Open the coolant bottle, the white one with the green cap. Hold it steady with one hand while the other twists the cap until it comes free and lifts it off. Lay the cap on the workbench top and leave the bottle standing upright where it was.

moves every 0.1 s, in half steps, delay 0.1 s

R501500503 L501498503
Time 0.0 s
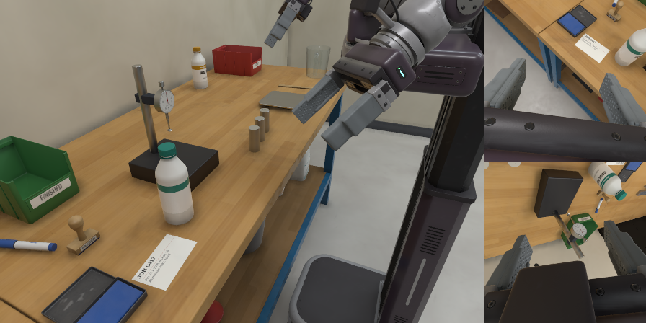C532 R517544469445576464510464407094e580438491 L522550350427565479479509597094e565446379

R501504503 L501504503
R501516503e500518500 L502516501e500518500
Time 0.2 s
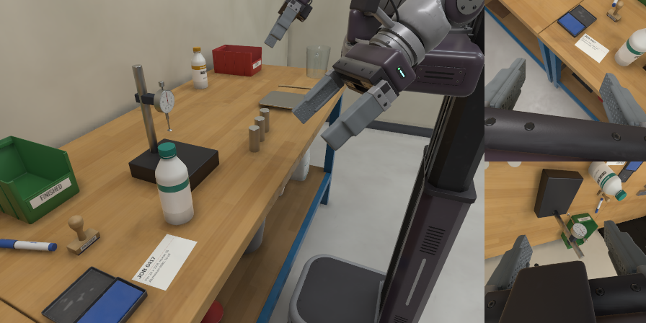C532 R517544469445576465510464407094e580439491 L522550350427565479479509597094e565446379

R500530500e503532499 L502528501e501532503
R502532501e504534501 L501530503e499534504
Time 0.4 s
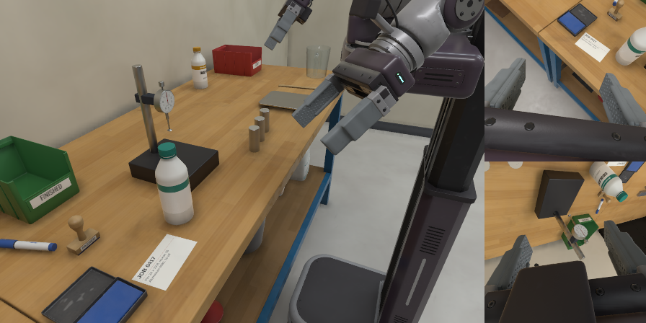C532 R517548469446576465510464407094e580442491 L522554350427565479479508597094e565449378

R501518503e503522499 L499520502e499522502
R501506503
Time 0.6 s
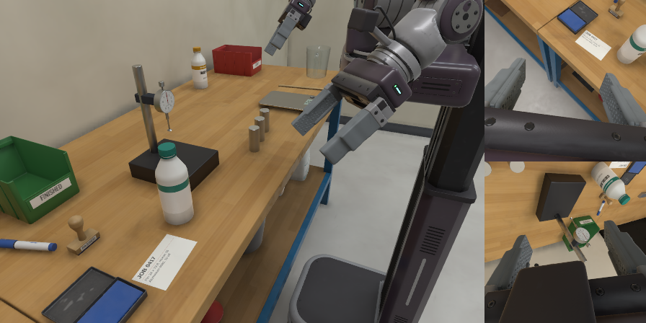C532 R517550469445576465510464407094e580444491 L522556350427565479479508597094e565451379

hold
hold
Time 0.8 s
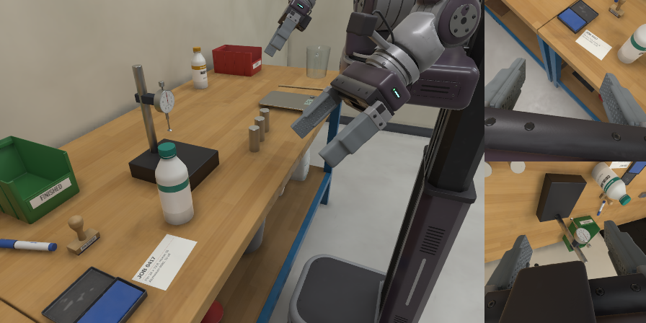C532 R517550469445576465510464407094e580445491 L521557350427565479479509597094e565452379

hold
R492508490489508498500 L487500513492520497464
R484518477478518493500 L470502528486544493500
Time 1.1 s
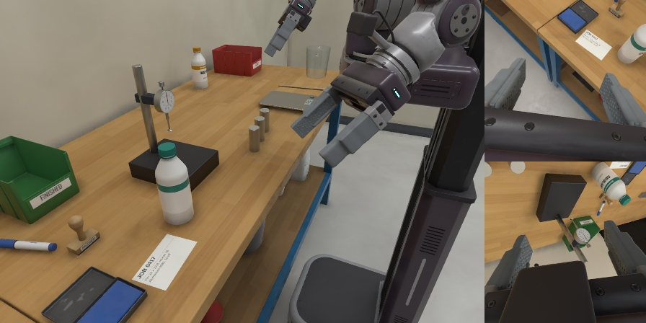C532 R517551469445576464509463408094e579445491 L521557350427565479481509598088e564452378

R474530463467528488500 L452504540478568490500
R466536454457534486500 L443506546473584490500
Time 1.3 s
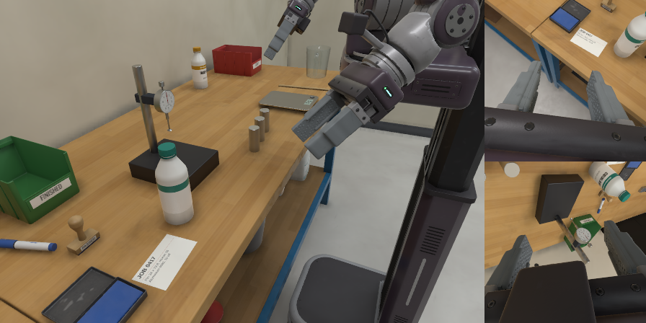C532 R516552467445574462504457410094e577447490 L519557353426566486494514599058e563452378

R464538450452536482500 L441506550469592492500
R465540451450538481500 L442506551468596493500
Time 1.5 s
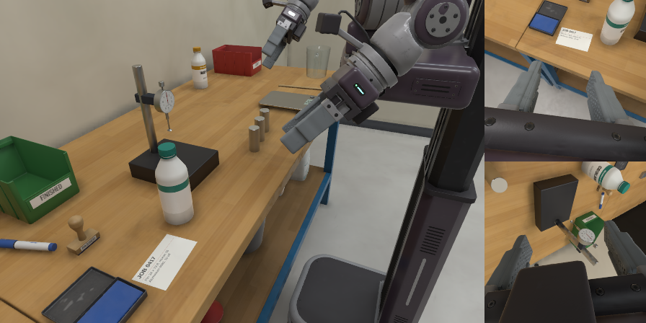C532 R512556462444571458490444418094e570451488 L513558357427568502524523594058e559452376

R465538451453536481500 L448506550467596495500
R467538452451534480500 L451506549468598498500
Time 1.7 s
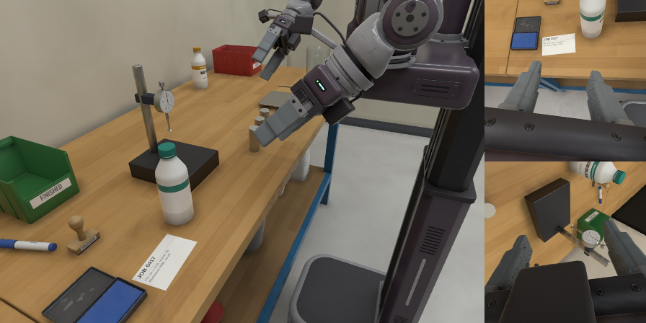C532 R507562455442567453472430435094e560458485 L505559364434572522562534571058e552453375

R468538450449534479500 L452504547468598501500
R467540452451534477500 L451506545470598502500
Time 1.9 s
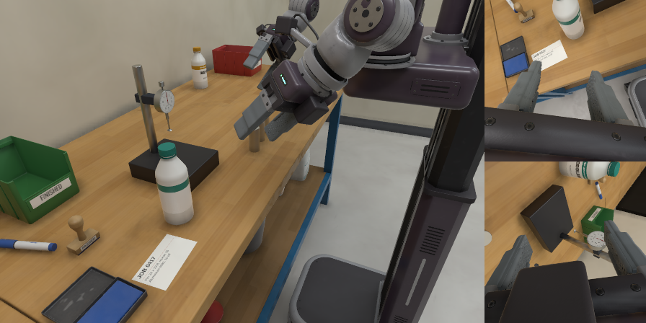C532 R503566449441563449459422452094e554464482 L500560368445576535582540541058e545454375

R465538451452534475500 L451506545469598503500
R465536451450532474500 L451506542468596505500
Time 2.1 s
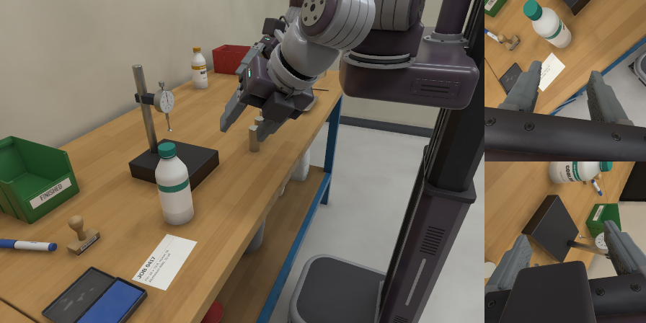C532 R500570444440558445447420472094e549471479 L495561373459580544590543505058e539455376

R465536451448530473500 L452508540468596508500
R467536452450528474500 L451508537470594509500
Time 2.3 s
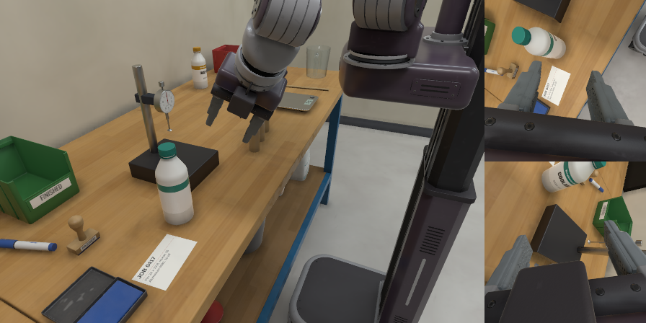C532 R495574438439554442437422494094e545477475 L490562377474585546584543468058e532456378

R467534452451528472500 L450510536471594512500
R465534451449528471500 L448510535470596513500
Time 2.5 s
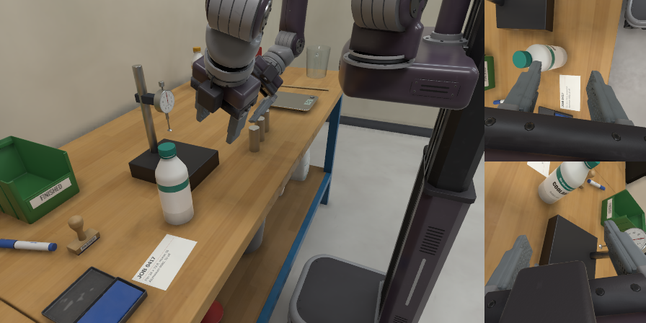C532 R493577435438551440432427509094e544481474 L486563380484588545572542444058e529457379

R465534451449526471500 L449512533470594513500
R464534452449526471500 L445512533470594513500
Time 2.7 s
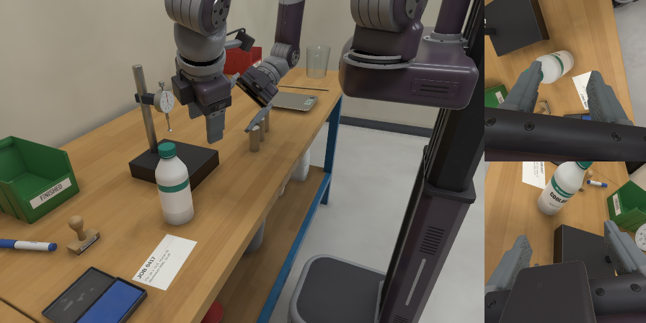C532 R488581429437546438427438528094e541487471 L480564383495592539545537419058e523458383

R464532452449524469500 L444514535471594515500
R466532454449522469500 L442514533470592516500
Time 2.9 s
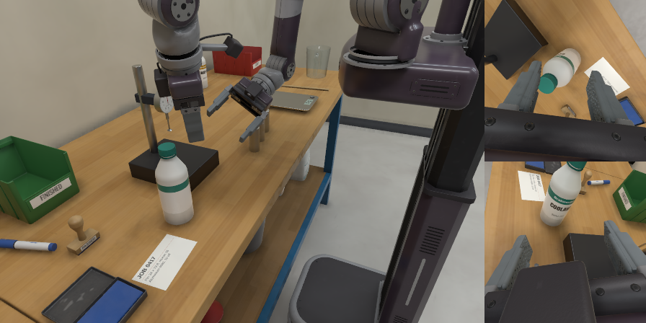C532 R483586423435540435424457549094e538498466 L472566387504597526503526403058e515461390

R469528456454520472500 L444512530473582516500
R475524462461516476500 L451510527476572515500
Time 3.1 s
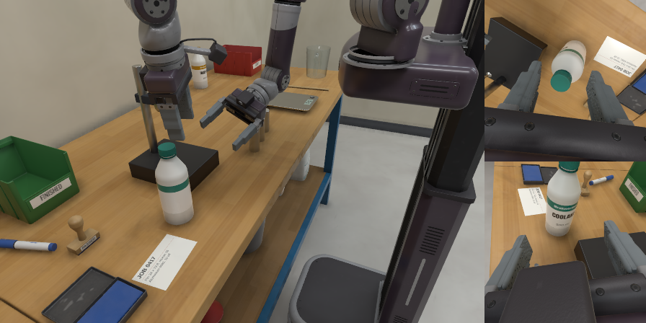C532 R480589419435537434424472559094e538502465 L468568390505598517477518404058e513462393

R481518471469512482500 L462508521481556511500
R486514478476510486500 L473506516484542509500
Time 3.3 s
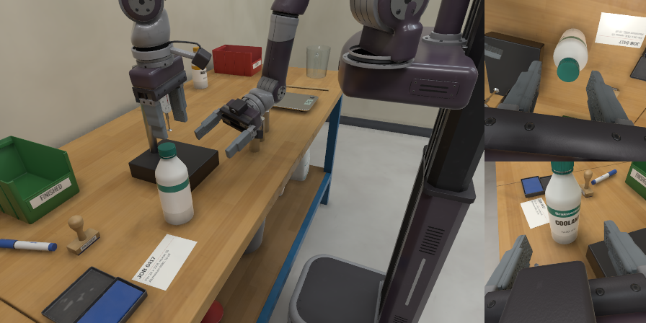C532 R477592415434533433426488566094e537508462 L462569393504600507451508413058e510464397

L486502510491522506500
R501500498497502498500
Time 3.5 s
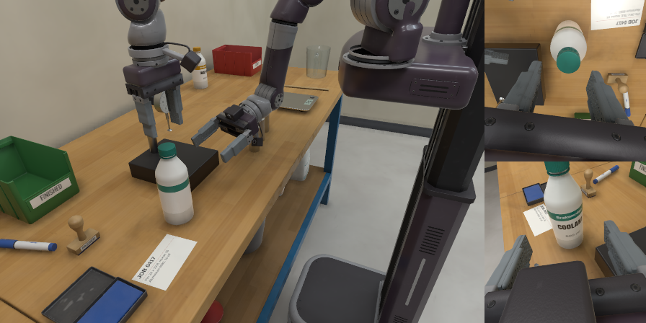C532 R475594412433530432429499570094e537512461 L458571394501600500435501424058e509465401

hold
R503498499
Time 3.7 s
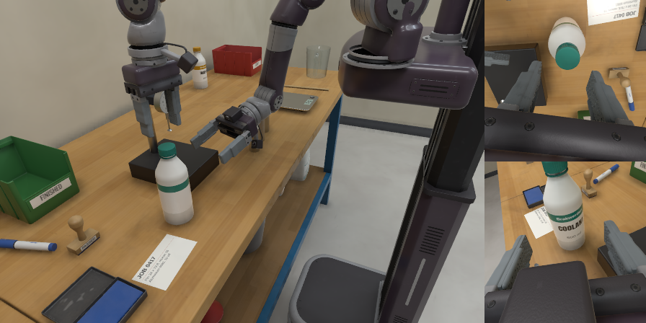C532 R475594412433529432429500570094e537512461 L458571395500600500434500424058e509465401

hold
hold
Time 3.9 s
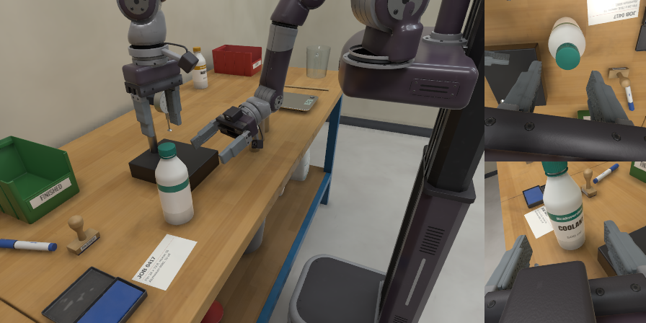C532 R475594412433530432429500571094e537512461 L458570395500600500435500424058e509465401

R503496502
L506496502
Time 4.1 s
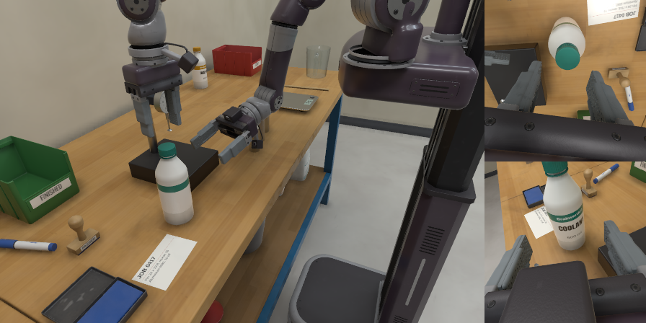C532 R475594412433530432429500571094e537512461 L458571395500600500435500424058e509465401

hold
hold
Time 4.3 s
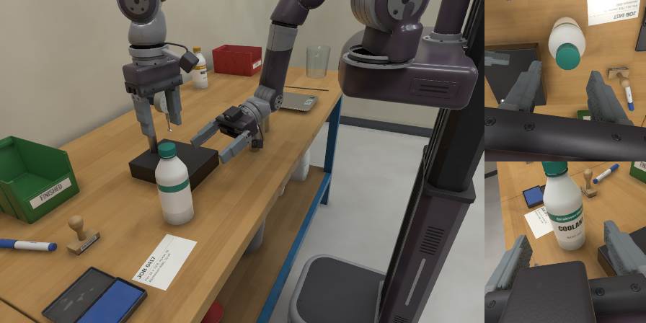C532 R475594412433530432429500571094e537512461 L458570395500600500435500424058e509465401

hold
hold
R491506489501500498500 L502498501500546500500
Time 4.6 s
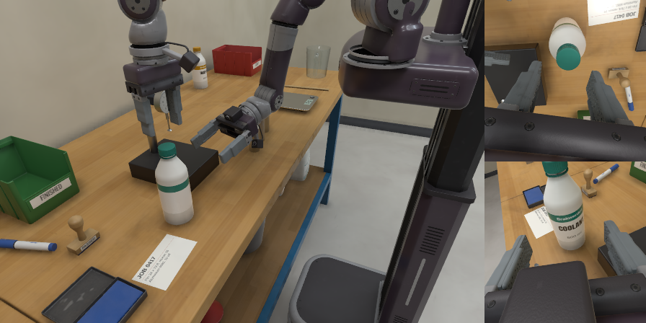C532 R475594412433530432429500571094e537512461 L458570395500600500435500424058e509465401

R474516473503500495500 L502498501498592499500
R461526457507500493500 L503498499498612499500
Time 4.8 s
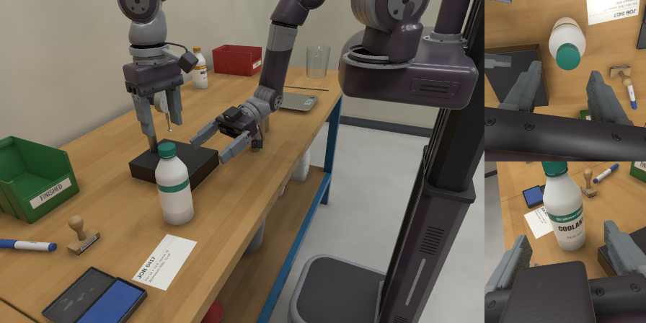C532 R474594411433530432429500571094e537513461 L458570395500600500426500432058e509465401

R450530448507500493500 L503498499500614500500
R447528443507500493500 L504496501500614500500
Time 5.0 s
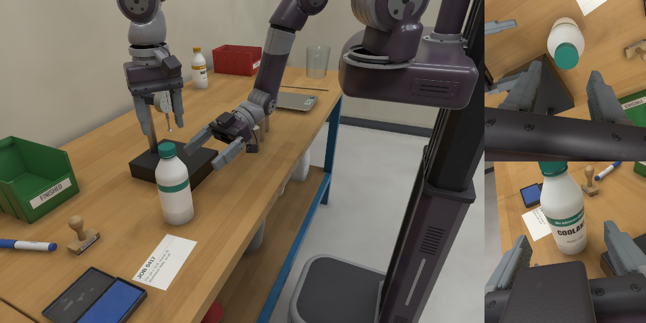C532 R469597406434533433429500570094e537516459 L458570395501600500406501467058e509465401

R449524447506500494500 L503496502497614501500
R456516454 L503496502497614501500
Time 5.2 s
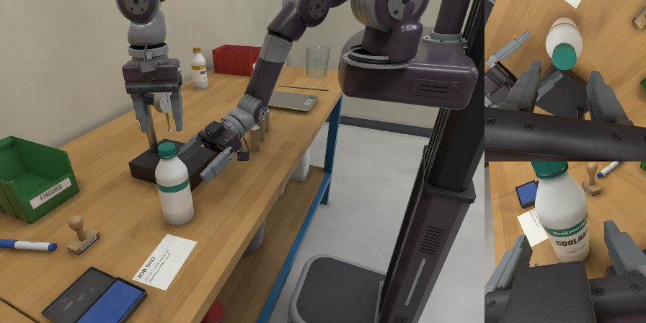C532 R462601398435537434429501570094e537527456 L458570394501600500402501519058e509465401

R467510464 L503498502498612499500
R476506475 L504498501498612499500
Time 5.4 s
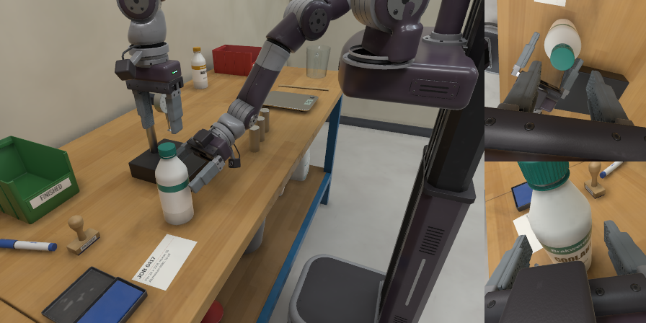C532 R457603394436538434428501570094e539534455 L458570395501600500418501557058e509465401

R484504485 L503498499499604502500
L503498499500566500500
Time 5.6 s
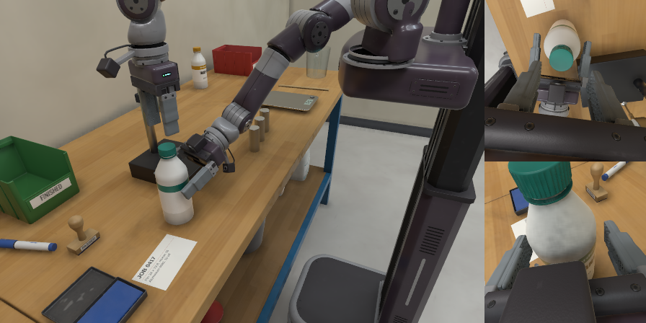C532 R454604391436538434429500570094e540539455 L458570395501600499447501585058e509465401

L503498502500526500500
hold
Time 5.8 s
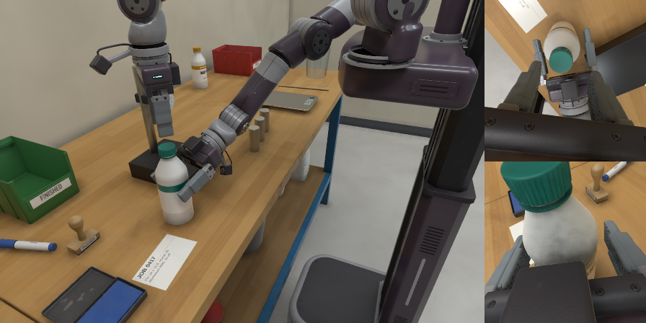C532 R454604391435538434429500570094e540540455 L458570394501600500465501594058e509465401

R504498501500500500460
R504496501500500500460
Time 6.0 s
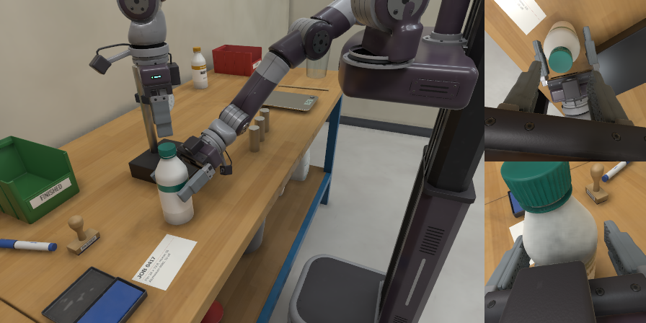C532 R453605391435538434429500570094e540540455 L458570395501600500466501594058e509465401

R504496501500500500460
R503496502500500500490
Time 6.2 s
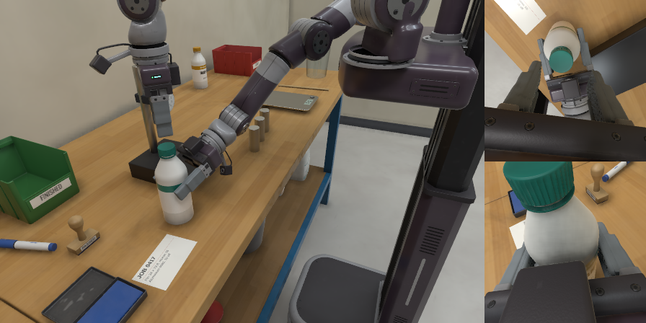C532 R454605390435538434429500570071e540540455 L458570395500600500466500594058e509465401

R503496502500500500490
R503496502500500500490
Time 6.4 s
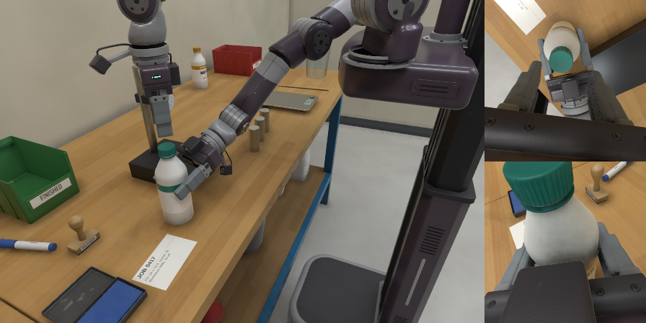C532 R453605390435538434429500570071e540540455 L458570395500600500465500594058e509465401

hold
hold
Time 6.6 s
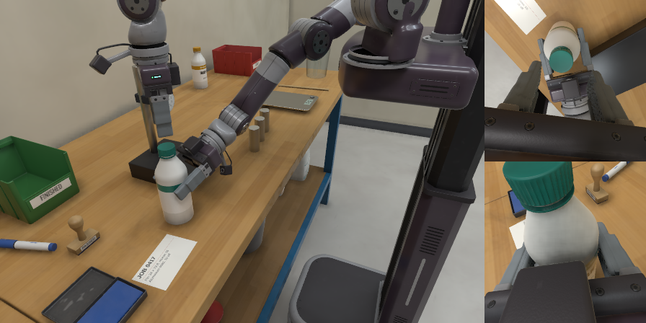C532 R453605390435538434429500570071e540540455 L458570395500600500465500594058e509465401

hold
hold
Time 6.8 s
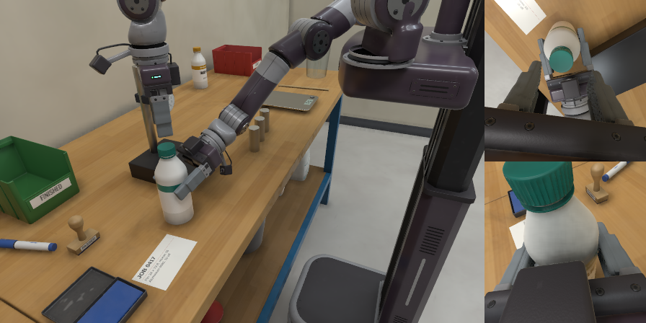C532 R453605390436539434429500570071e540540455 L458570395500600500465500594058e509465401

hold
hold
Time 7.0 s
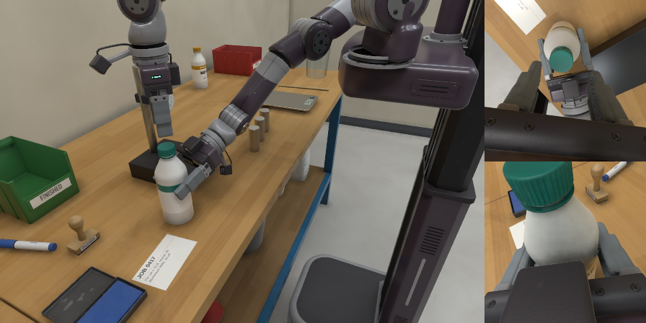C532 R453605390436538434429500570071e540540455 L458570395500600500465500594058e509465401

R505496503
hold
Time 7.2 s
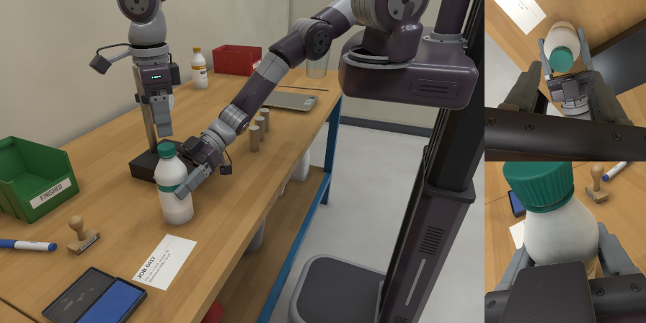C532 R453605390435538434429500570071e540540455 L458570395500600500465500594058e509465401

R506494502
hold
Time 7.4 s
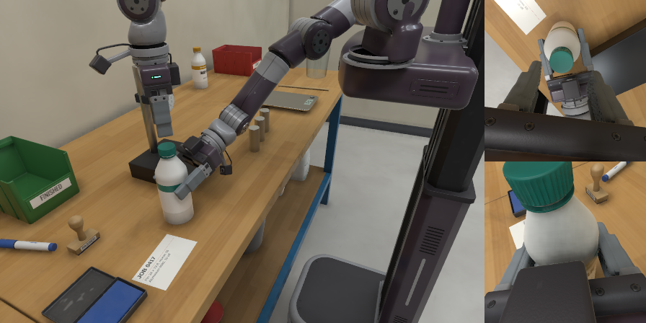C532 R453605391435538434429500570071e540540455 L458570395500600500465500594058e509465401

hold
L505516496
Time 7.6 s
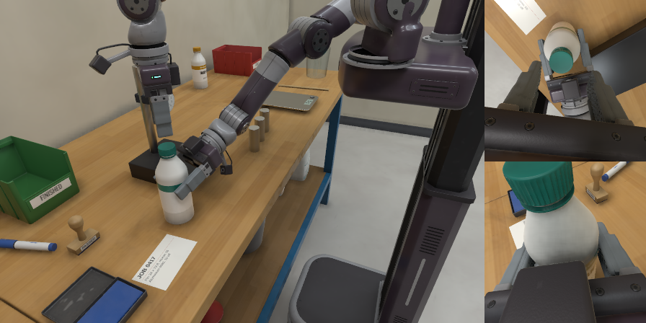C532 R454605391435539434429500570071e540539455 L458570395500600500465500594058e509465401

L506534494
L506544494
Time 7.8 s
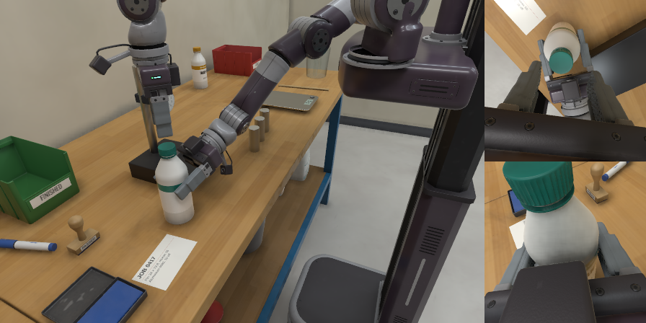C532 R454605391436539434429500570071e540539455 L458573394501600500465500594058e507467400

L504544498
L504534501
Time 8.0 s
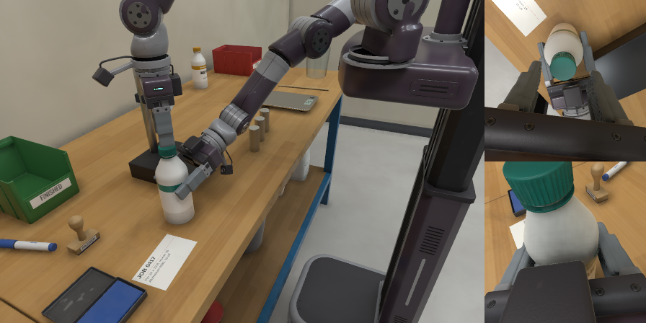C532 R454605391436539434429500570071e540539455 L458578393501600500465500594058e505470400

L504522501
L506510502
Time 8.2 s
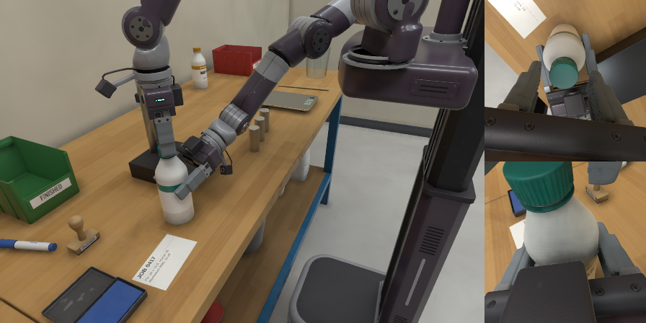C532 R454605391436539434429500570071e540539455 L458581393501600500465500594058e505472400

hold
hold
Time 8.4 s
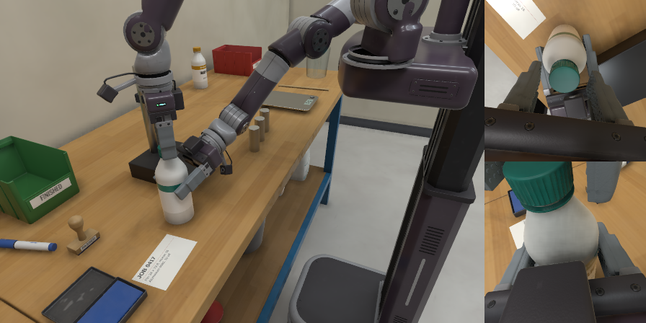C532 R454604391436539434429500570071e540539455 L459583393501600500465500594058e504472399

L502498501502500501460
R503496502 L502498501500500500460
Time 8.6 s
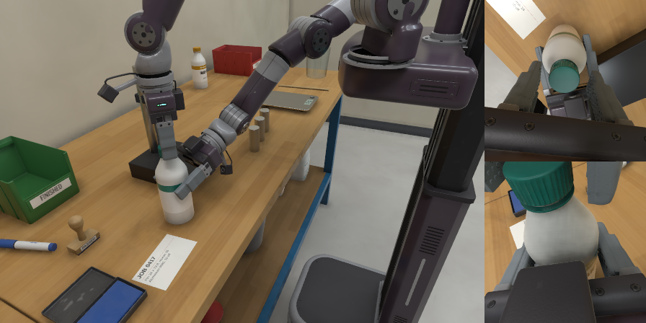C532 R454604391436539434429500570071e540539455 L459582394500600500465500594058e504472400

L504496501500500500460
L503496502500500500490
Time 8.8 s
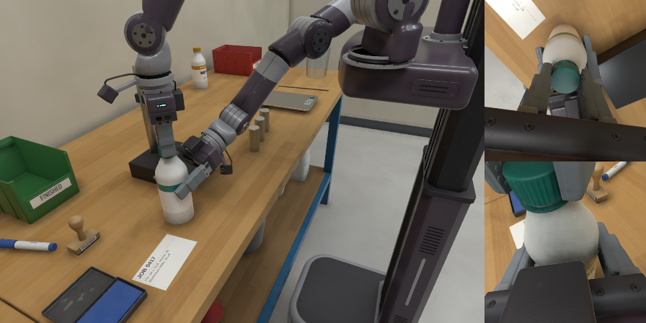C532 R454605391436539434429501570071e540539455 L458583393500600500465500594034e504472399

L504496501500494500490
L503496502500460500490
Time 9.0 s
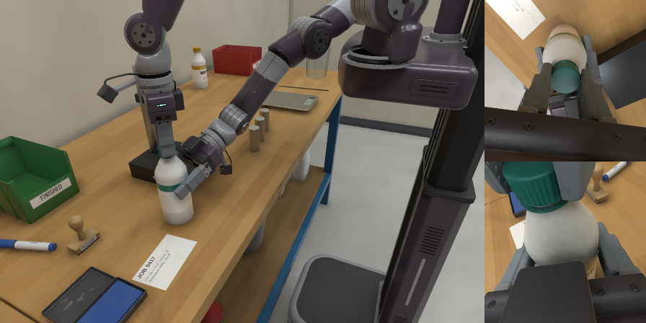C532 R454604391436538434429501570071e540539455 L458583393500600500465500594034e504472399

L503496502500422500500
L501496503502394501500
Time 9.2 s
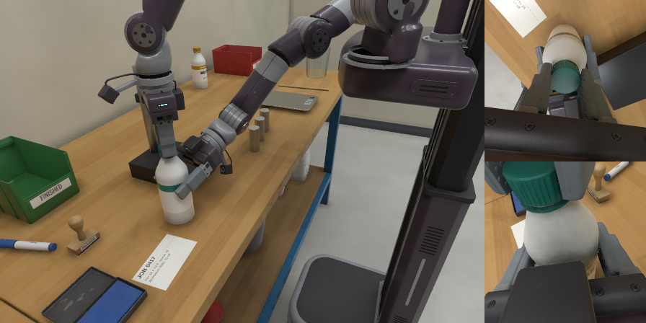C532 R454604391437539433427501569071e539539455 L459583393501600500457500590034e504472399

L502496501502384501500
L502496501502382501500
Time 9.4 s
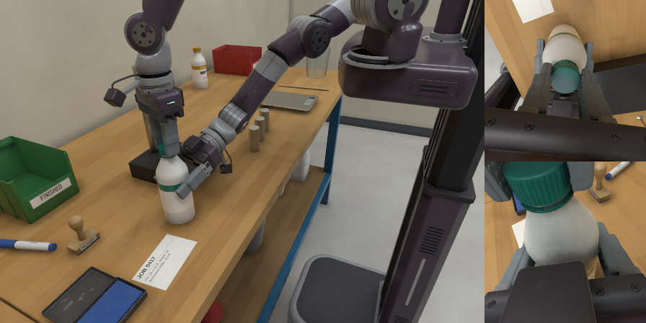C532 R454604391436539433428501569071e540539455 L459582393500600500420500561034e504472399

R504496501499502502500 L503496502502384501500
L503496502503386499500
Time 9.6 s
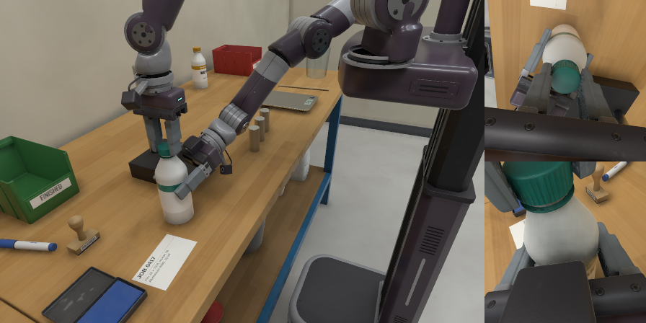C532 R454605391435539434429500570071e540540455 L458582393500600499402500522034e504472400

L503496502503386499500
L503496502503388502500
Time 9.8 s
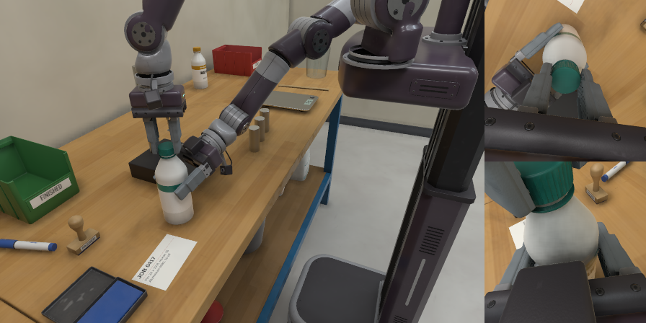C532 R454605391435539434429500570071e540539455 L459582393501600499402501481034e504472400

L503496502503386502500
L503494502503386502500
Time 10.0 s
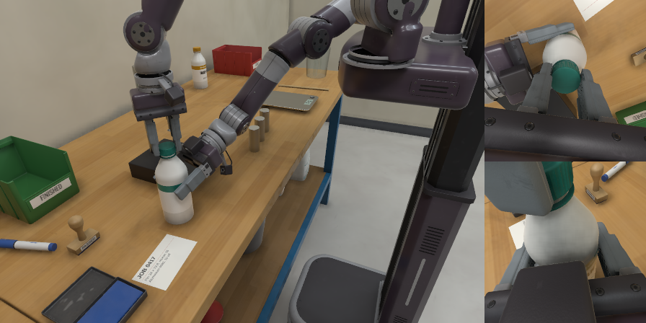C532 R454605391435538434429500570071e540540455 L459582393501600499413500452034e504472400

L503494502503388502500
L502496504503388502500
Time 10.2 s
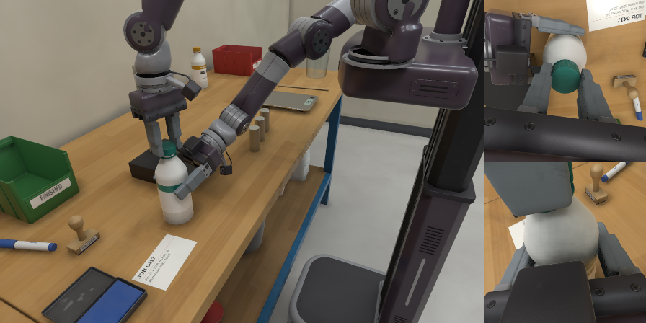C532 R454604391435538434429499570071e540540455 L459582393501600499440499420034e504472400

L502496504503386502500
L502496504503388502500
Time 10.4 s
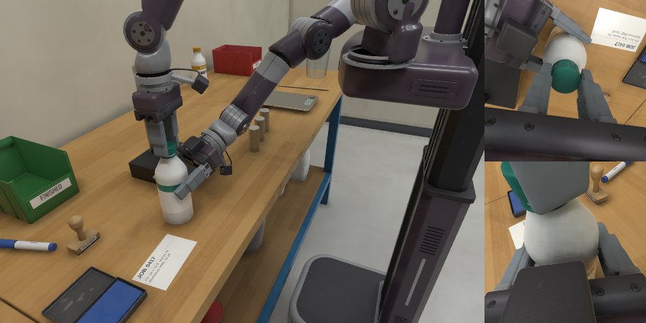C532 R454604391435538434429499570071e540540455 L459582393501600499477499403034e504472400

L503496502503386502500
L503496502502386504500
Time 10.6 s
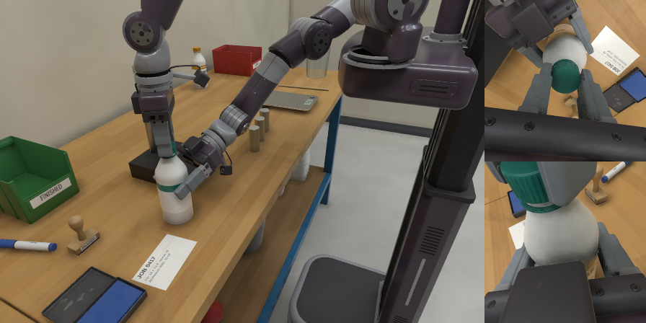C532 R453605391435538434429500570071e540540455 L459582393502600499528498404034e504472400

L503494502502388504500
L502494501502388504500
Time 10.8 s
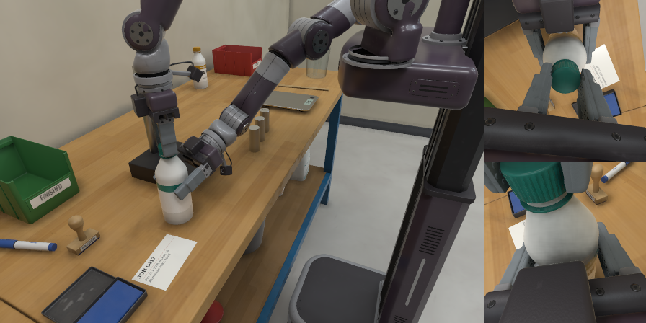C532 R453604391435538434429500570071e540540455 L459582393502600499556498417034e504472400

L502496501502388504500
L501496503502386504500
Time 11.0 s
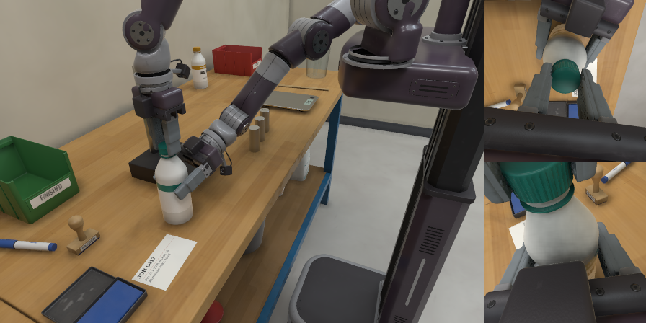C532 R453604391435538434429500570071e540540455 L459582393502600500590498456034e504472399

L501496503501388503500
L502494501501388503500
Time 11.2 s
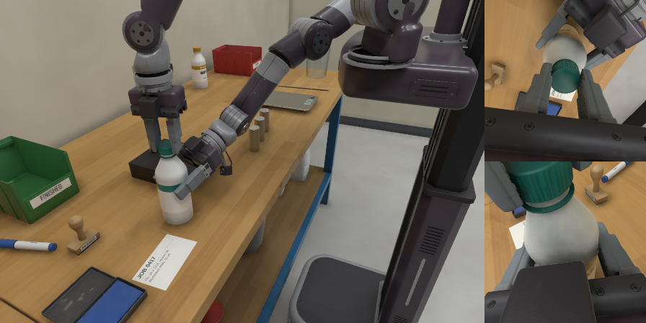C532 R453604391435538434429500570071e540540455 L459582393502600500599498486034e504472399

L502496501501388503500
L502496501501388503500
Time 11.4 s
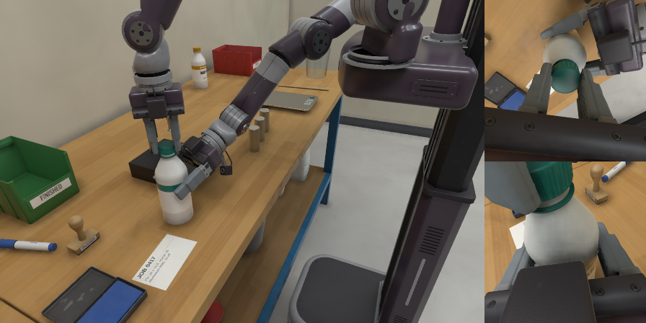C532 R453604391435538434429500570071e540540455 L459582393501600500593499536034e504472399

L503496502501386503500
L503496502502388501500
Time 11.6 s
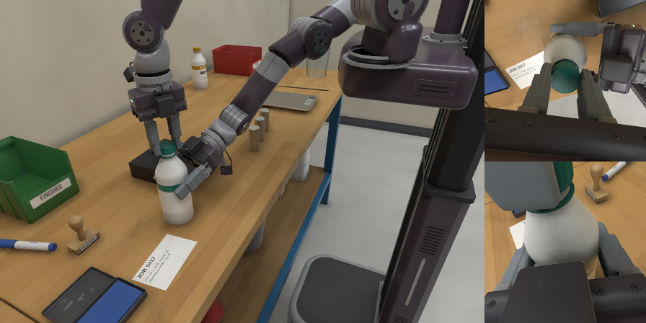C532 R454605391435538434429501570071e540540455 L458582393501600500570499571034e505471399

L503494502500396500500
L502484501500432500500
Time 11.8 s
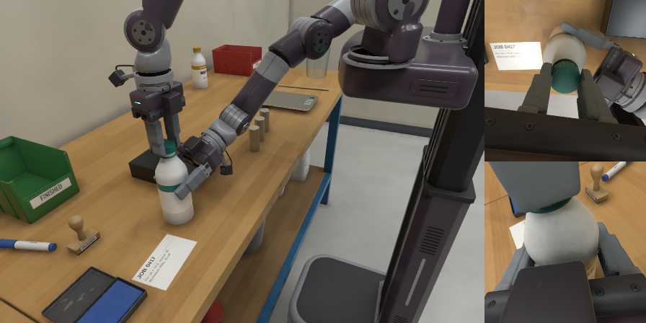C532 R454605391435538434429501570071e540540455 L459582394500600501546499589034e505471399

L503472502500474500500
L504466501
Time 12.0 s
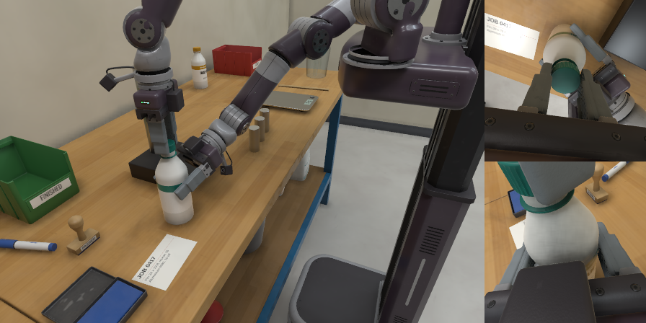C532 R454605391435538434429501570071e540540455 L458580394500600500519500598034e505471399

L504470501
L504482501
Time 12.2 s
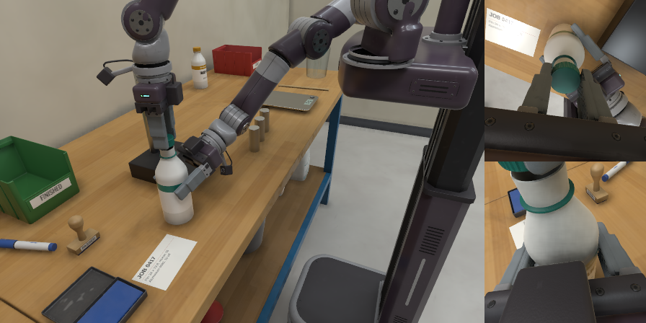C532 R454605391435538434429500570071e540540455 L458577394500600500516500599034e506469400

hold
hold
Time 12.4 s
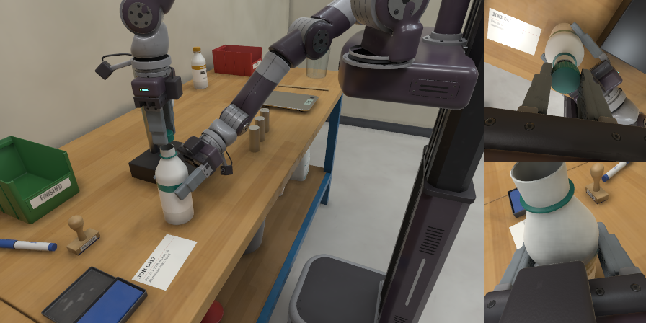C532 R454605391435538434429500570071e540540455 L459575393500600500516500599034e507468400

R503494502500500500523 L484498485
L464500467
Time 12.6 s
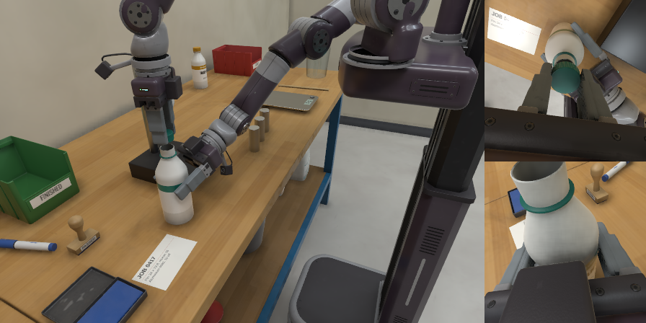C532 R454605391435538434429500570071e540540455 L458575393501600500517500599034e507468400

L442508450499500502500
R507500504 L432522440
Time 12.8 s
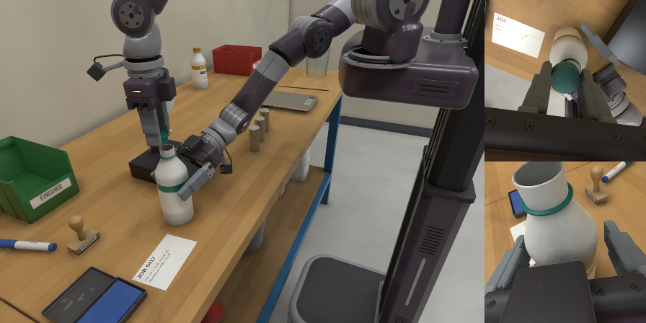C532 R454604391435538434429500570094e540539455 L455575390501600501517499599034e505470398

R517496514 L435550443
R532490528 L449576454
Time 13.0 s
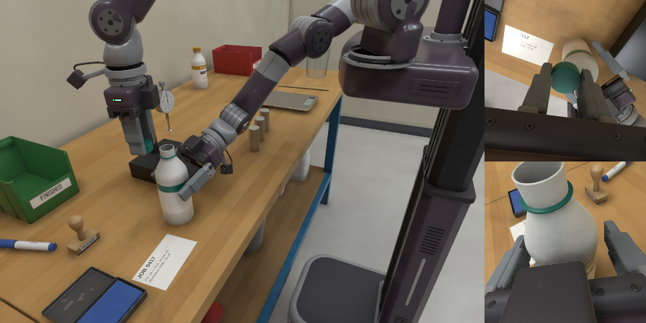C532 R454604391435538434429500570094e540539455 L447577384501600500517499599034e500476394

R548482546 L464594467
R560476561 L475600476
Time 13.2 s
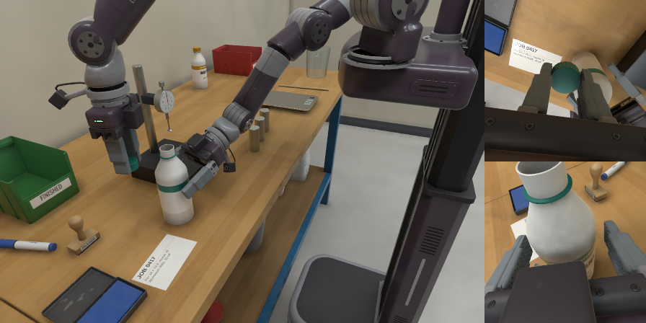C532 R458603395435538434429500570094e538527455 L440588378502600501517499599034e493491390

R567466569 L481604482
R568458567 L484606487
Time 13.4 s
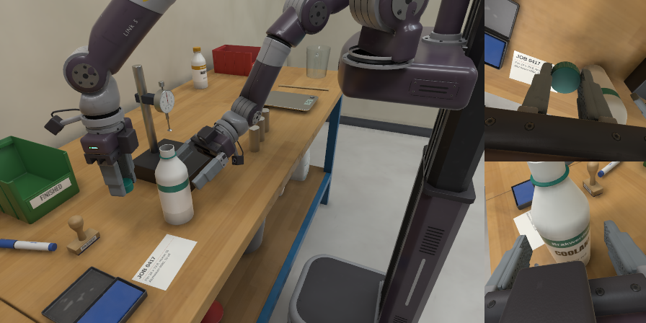C532 R464600402435538435429500571094e537518457 L437599375502600501517499599034e491502388

R558456557 L491600492
R548458546 L498590496499498504500
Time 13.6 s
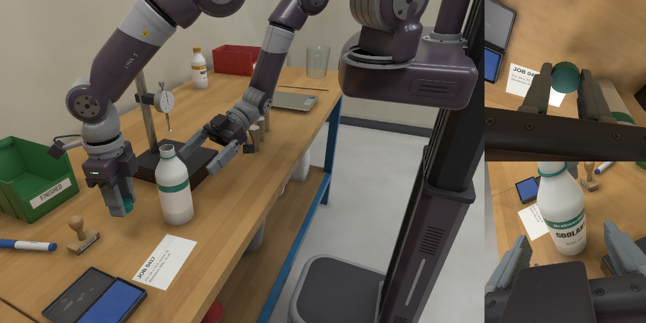C532 R470597407435538435429500571094e537513459 L436608374502600500517499599034e490508388

R539464535 L501574498
R530472527 L502556501
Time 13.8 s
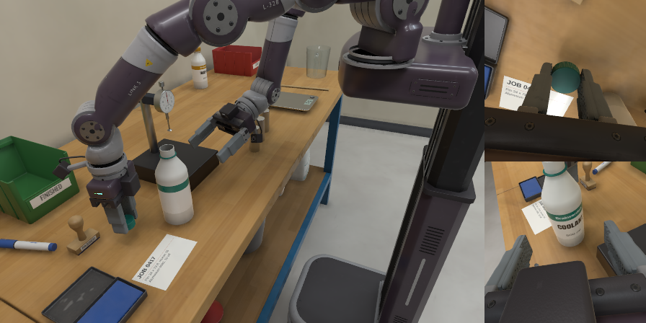C532 R475592412435539435429500571094e538506461 L435618374501600501516499599034e489518387

R519484515 L502536501
R508494506 L503520502
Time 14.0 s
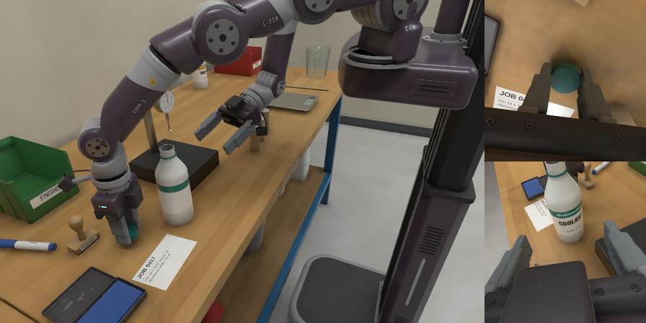C532 R478589415435538434429500571094e538502463 L435624374500600501516499599034e489525387

L502508501
hold
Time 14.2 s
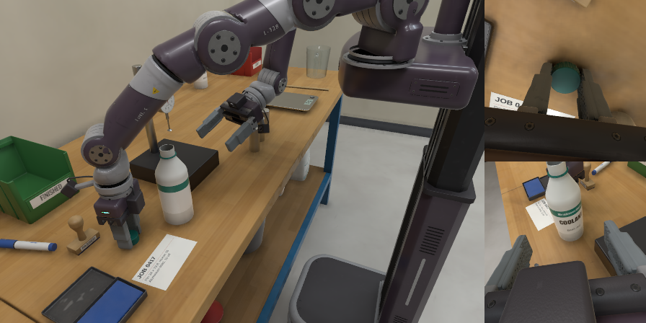C532 R479589416435538434429500570094e538501463 L435627374500600500516500599034e490527387

hold
hold
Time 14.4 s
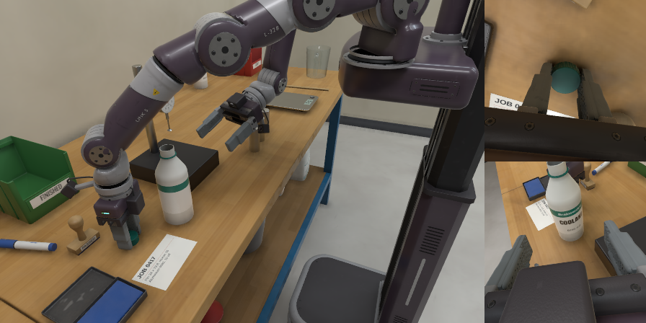C532 R479589416435538434429500570094e538501463 L435627374500600500516500599034e490528387

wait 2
R500500500
hold
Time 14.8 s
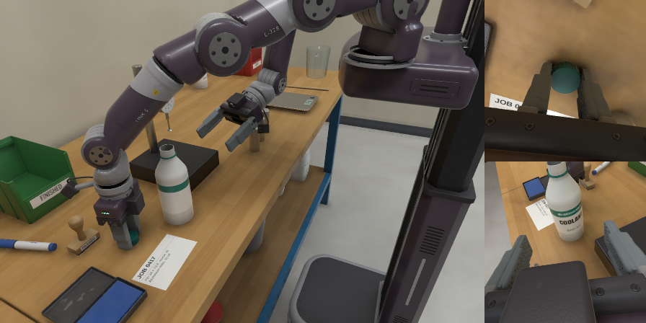C532 R479589416435538434429500570094e538501463 L435627374500600500516500599034e490528387

hold
hold
L504500501499500502524
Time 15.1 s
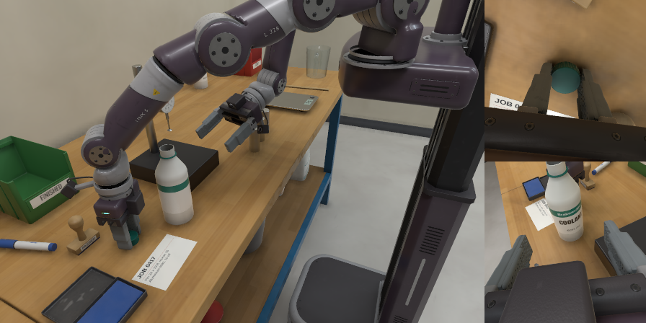C532 R478589415435538434429500570094e538502463 L435627374500600500516500599034e490528387

hold
L503500502498500499500
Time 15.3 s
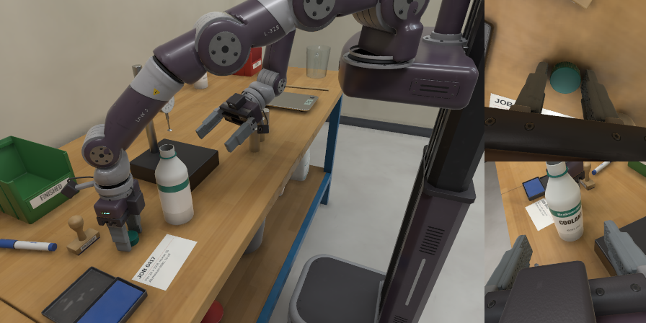C532 R478589415435538434429500570094e538502463 L435627374499600500516500599057e490528387

hold
L505484503
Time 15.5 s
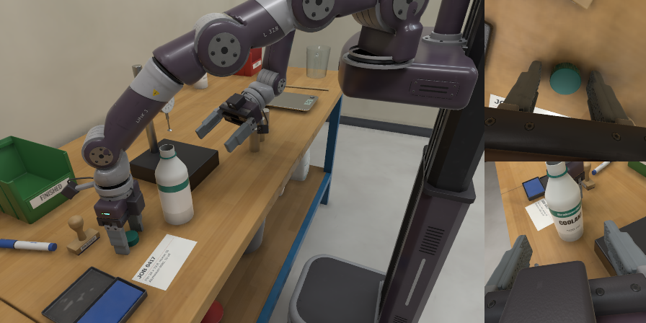C532 R478589415435538434429500570094e538502463 L435627374500600500516500599058e490528388

L506462502
L504438498499500504500
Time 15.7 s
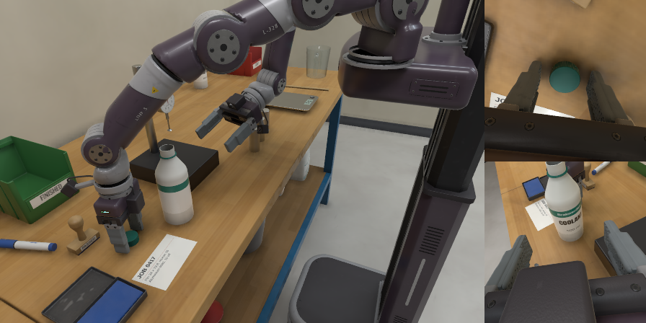C532 R478589415435538434429500570094e538502463 L435624374500600500516500599058e489524388

L502418494499500509500
L504408486496500517500
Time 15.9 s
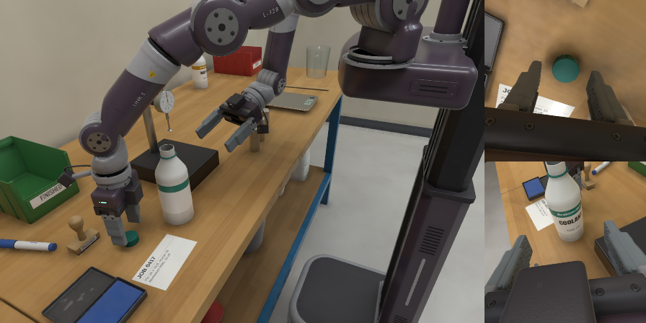C532 R478589415435538434429500570094e538502463 L435616373496600499516501599058e490514387

L507406478493500524500
L510412471492500531500
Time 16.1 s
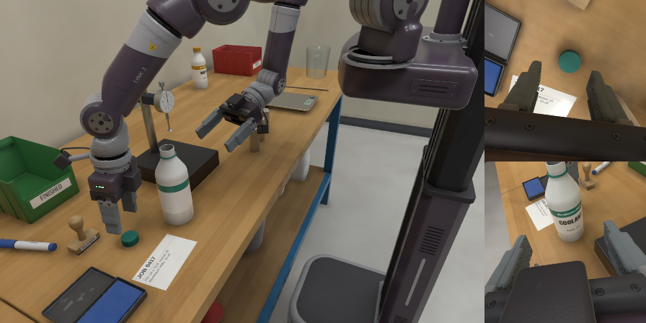C532 R478589415435538434429500570094e538502463 L435607371487599497515505599058e492502387

L512416464491500532500
L510426463491500528500
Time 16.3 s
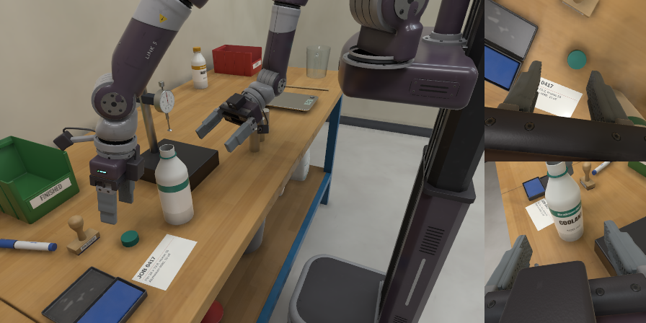C532 R478589415435538434429500570094e538502463 L436600368478597494515509598058e495496386

L508438469495500523500
L507456478496500517500
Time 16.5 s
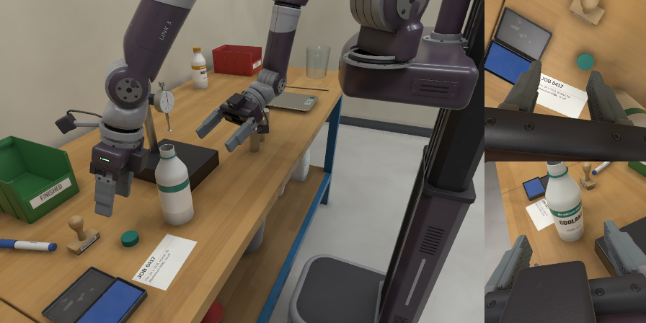C532 R478589415435538434429500570094e538502463 L437591364467594491514514598058e501485384

L504478491
L503494499499500502500
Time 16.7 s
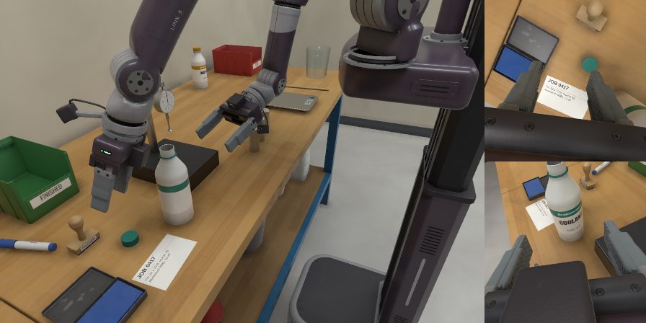C532 R478589415435538434429500570094e538502463 L437589363463593491513515598058e502483384

L502498501
hold
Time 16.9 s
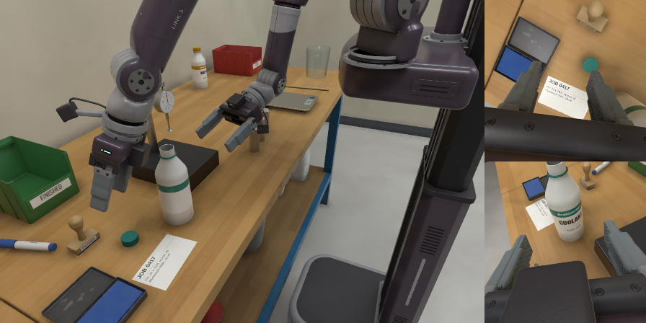C532 R478589415435538434429500570094e538502463 L437589363463593490513515598058e502483384

hold
hold
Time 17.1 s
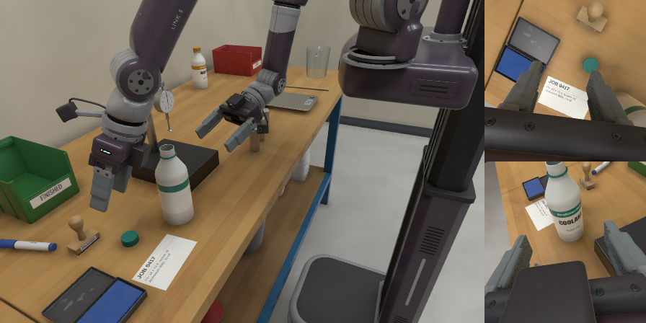C532 R478589415435538434429500570094e538502463 L437589363463593490513515598058e502483384

hold
hold
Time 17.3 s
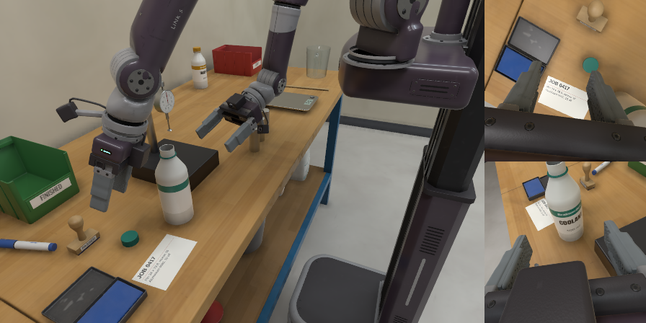C532 R478589415435538434429500570094e538502463 L437589363463593490513515598058e502483384

hold
hold
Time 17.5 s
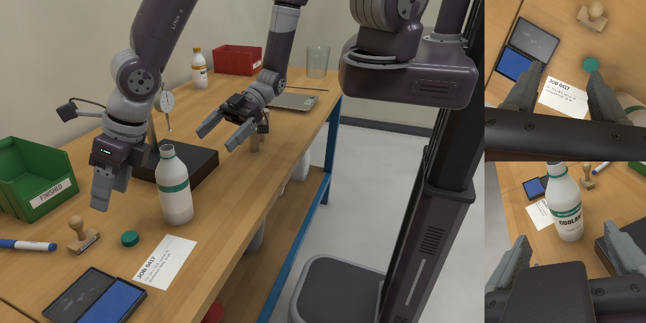C532 R478589415435538434429500570094e538502463 L437589363463593490513515598058e502483384

hold
hold
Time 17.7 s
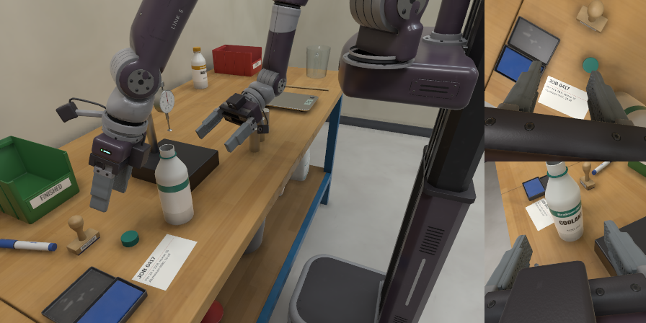C532 R478589415435538434429500570094e538502463 L437589363463593490513515598058e502483384

done
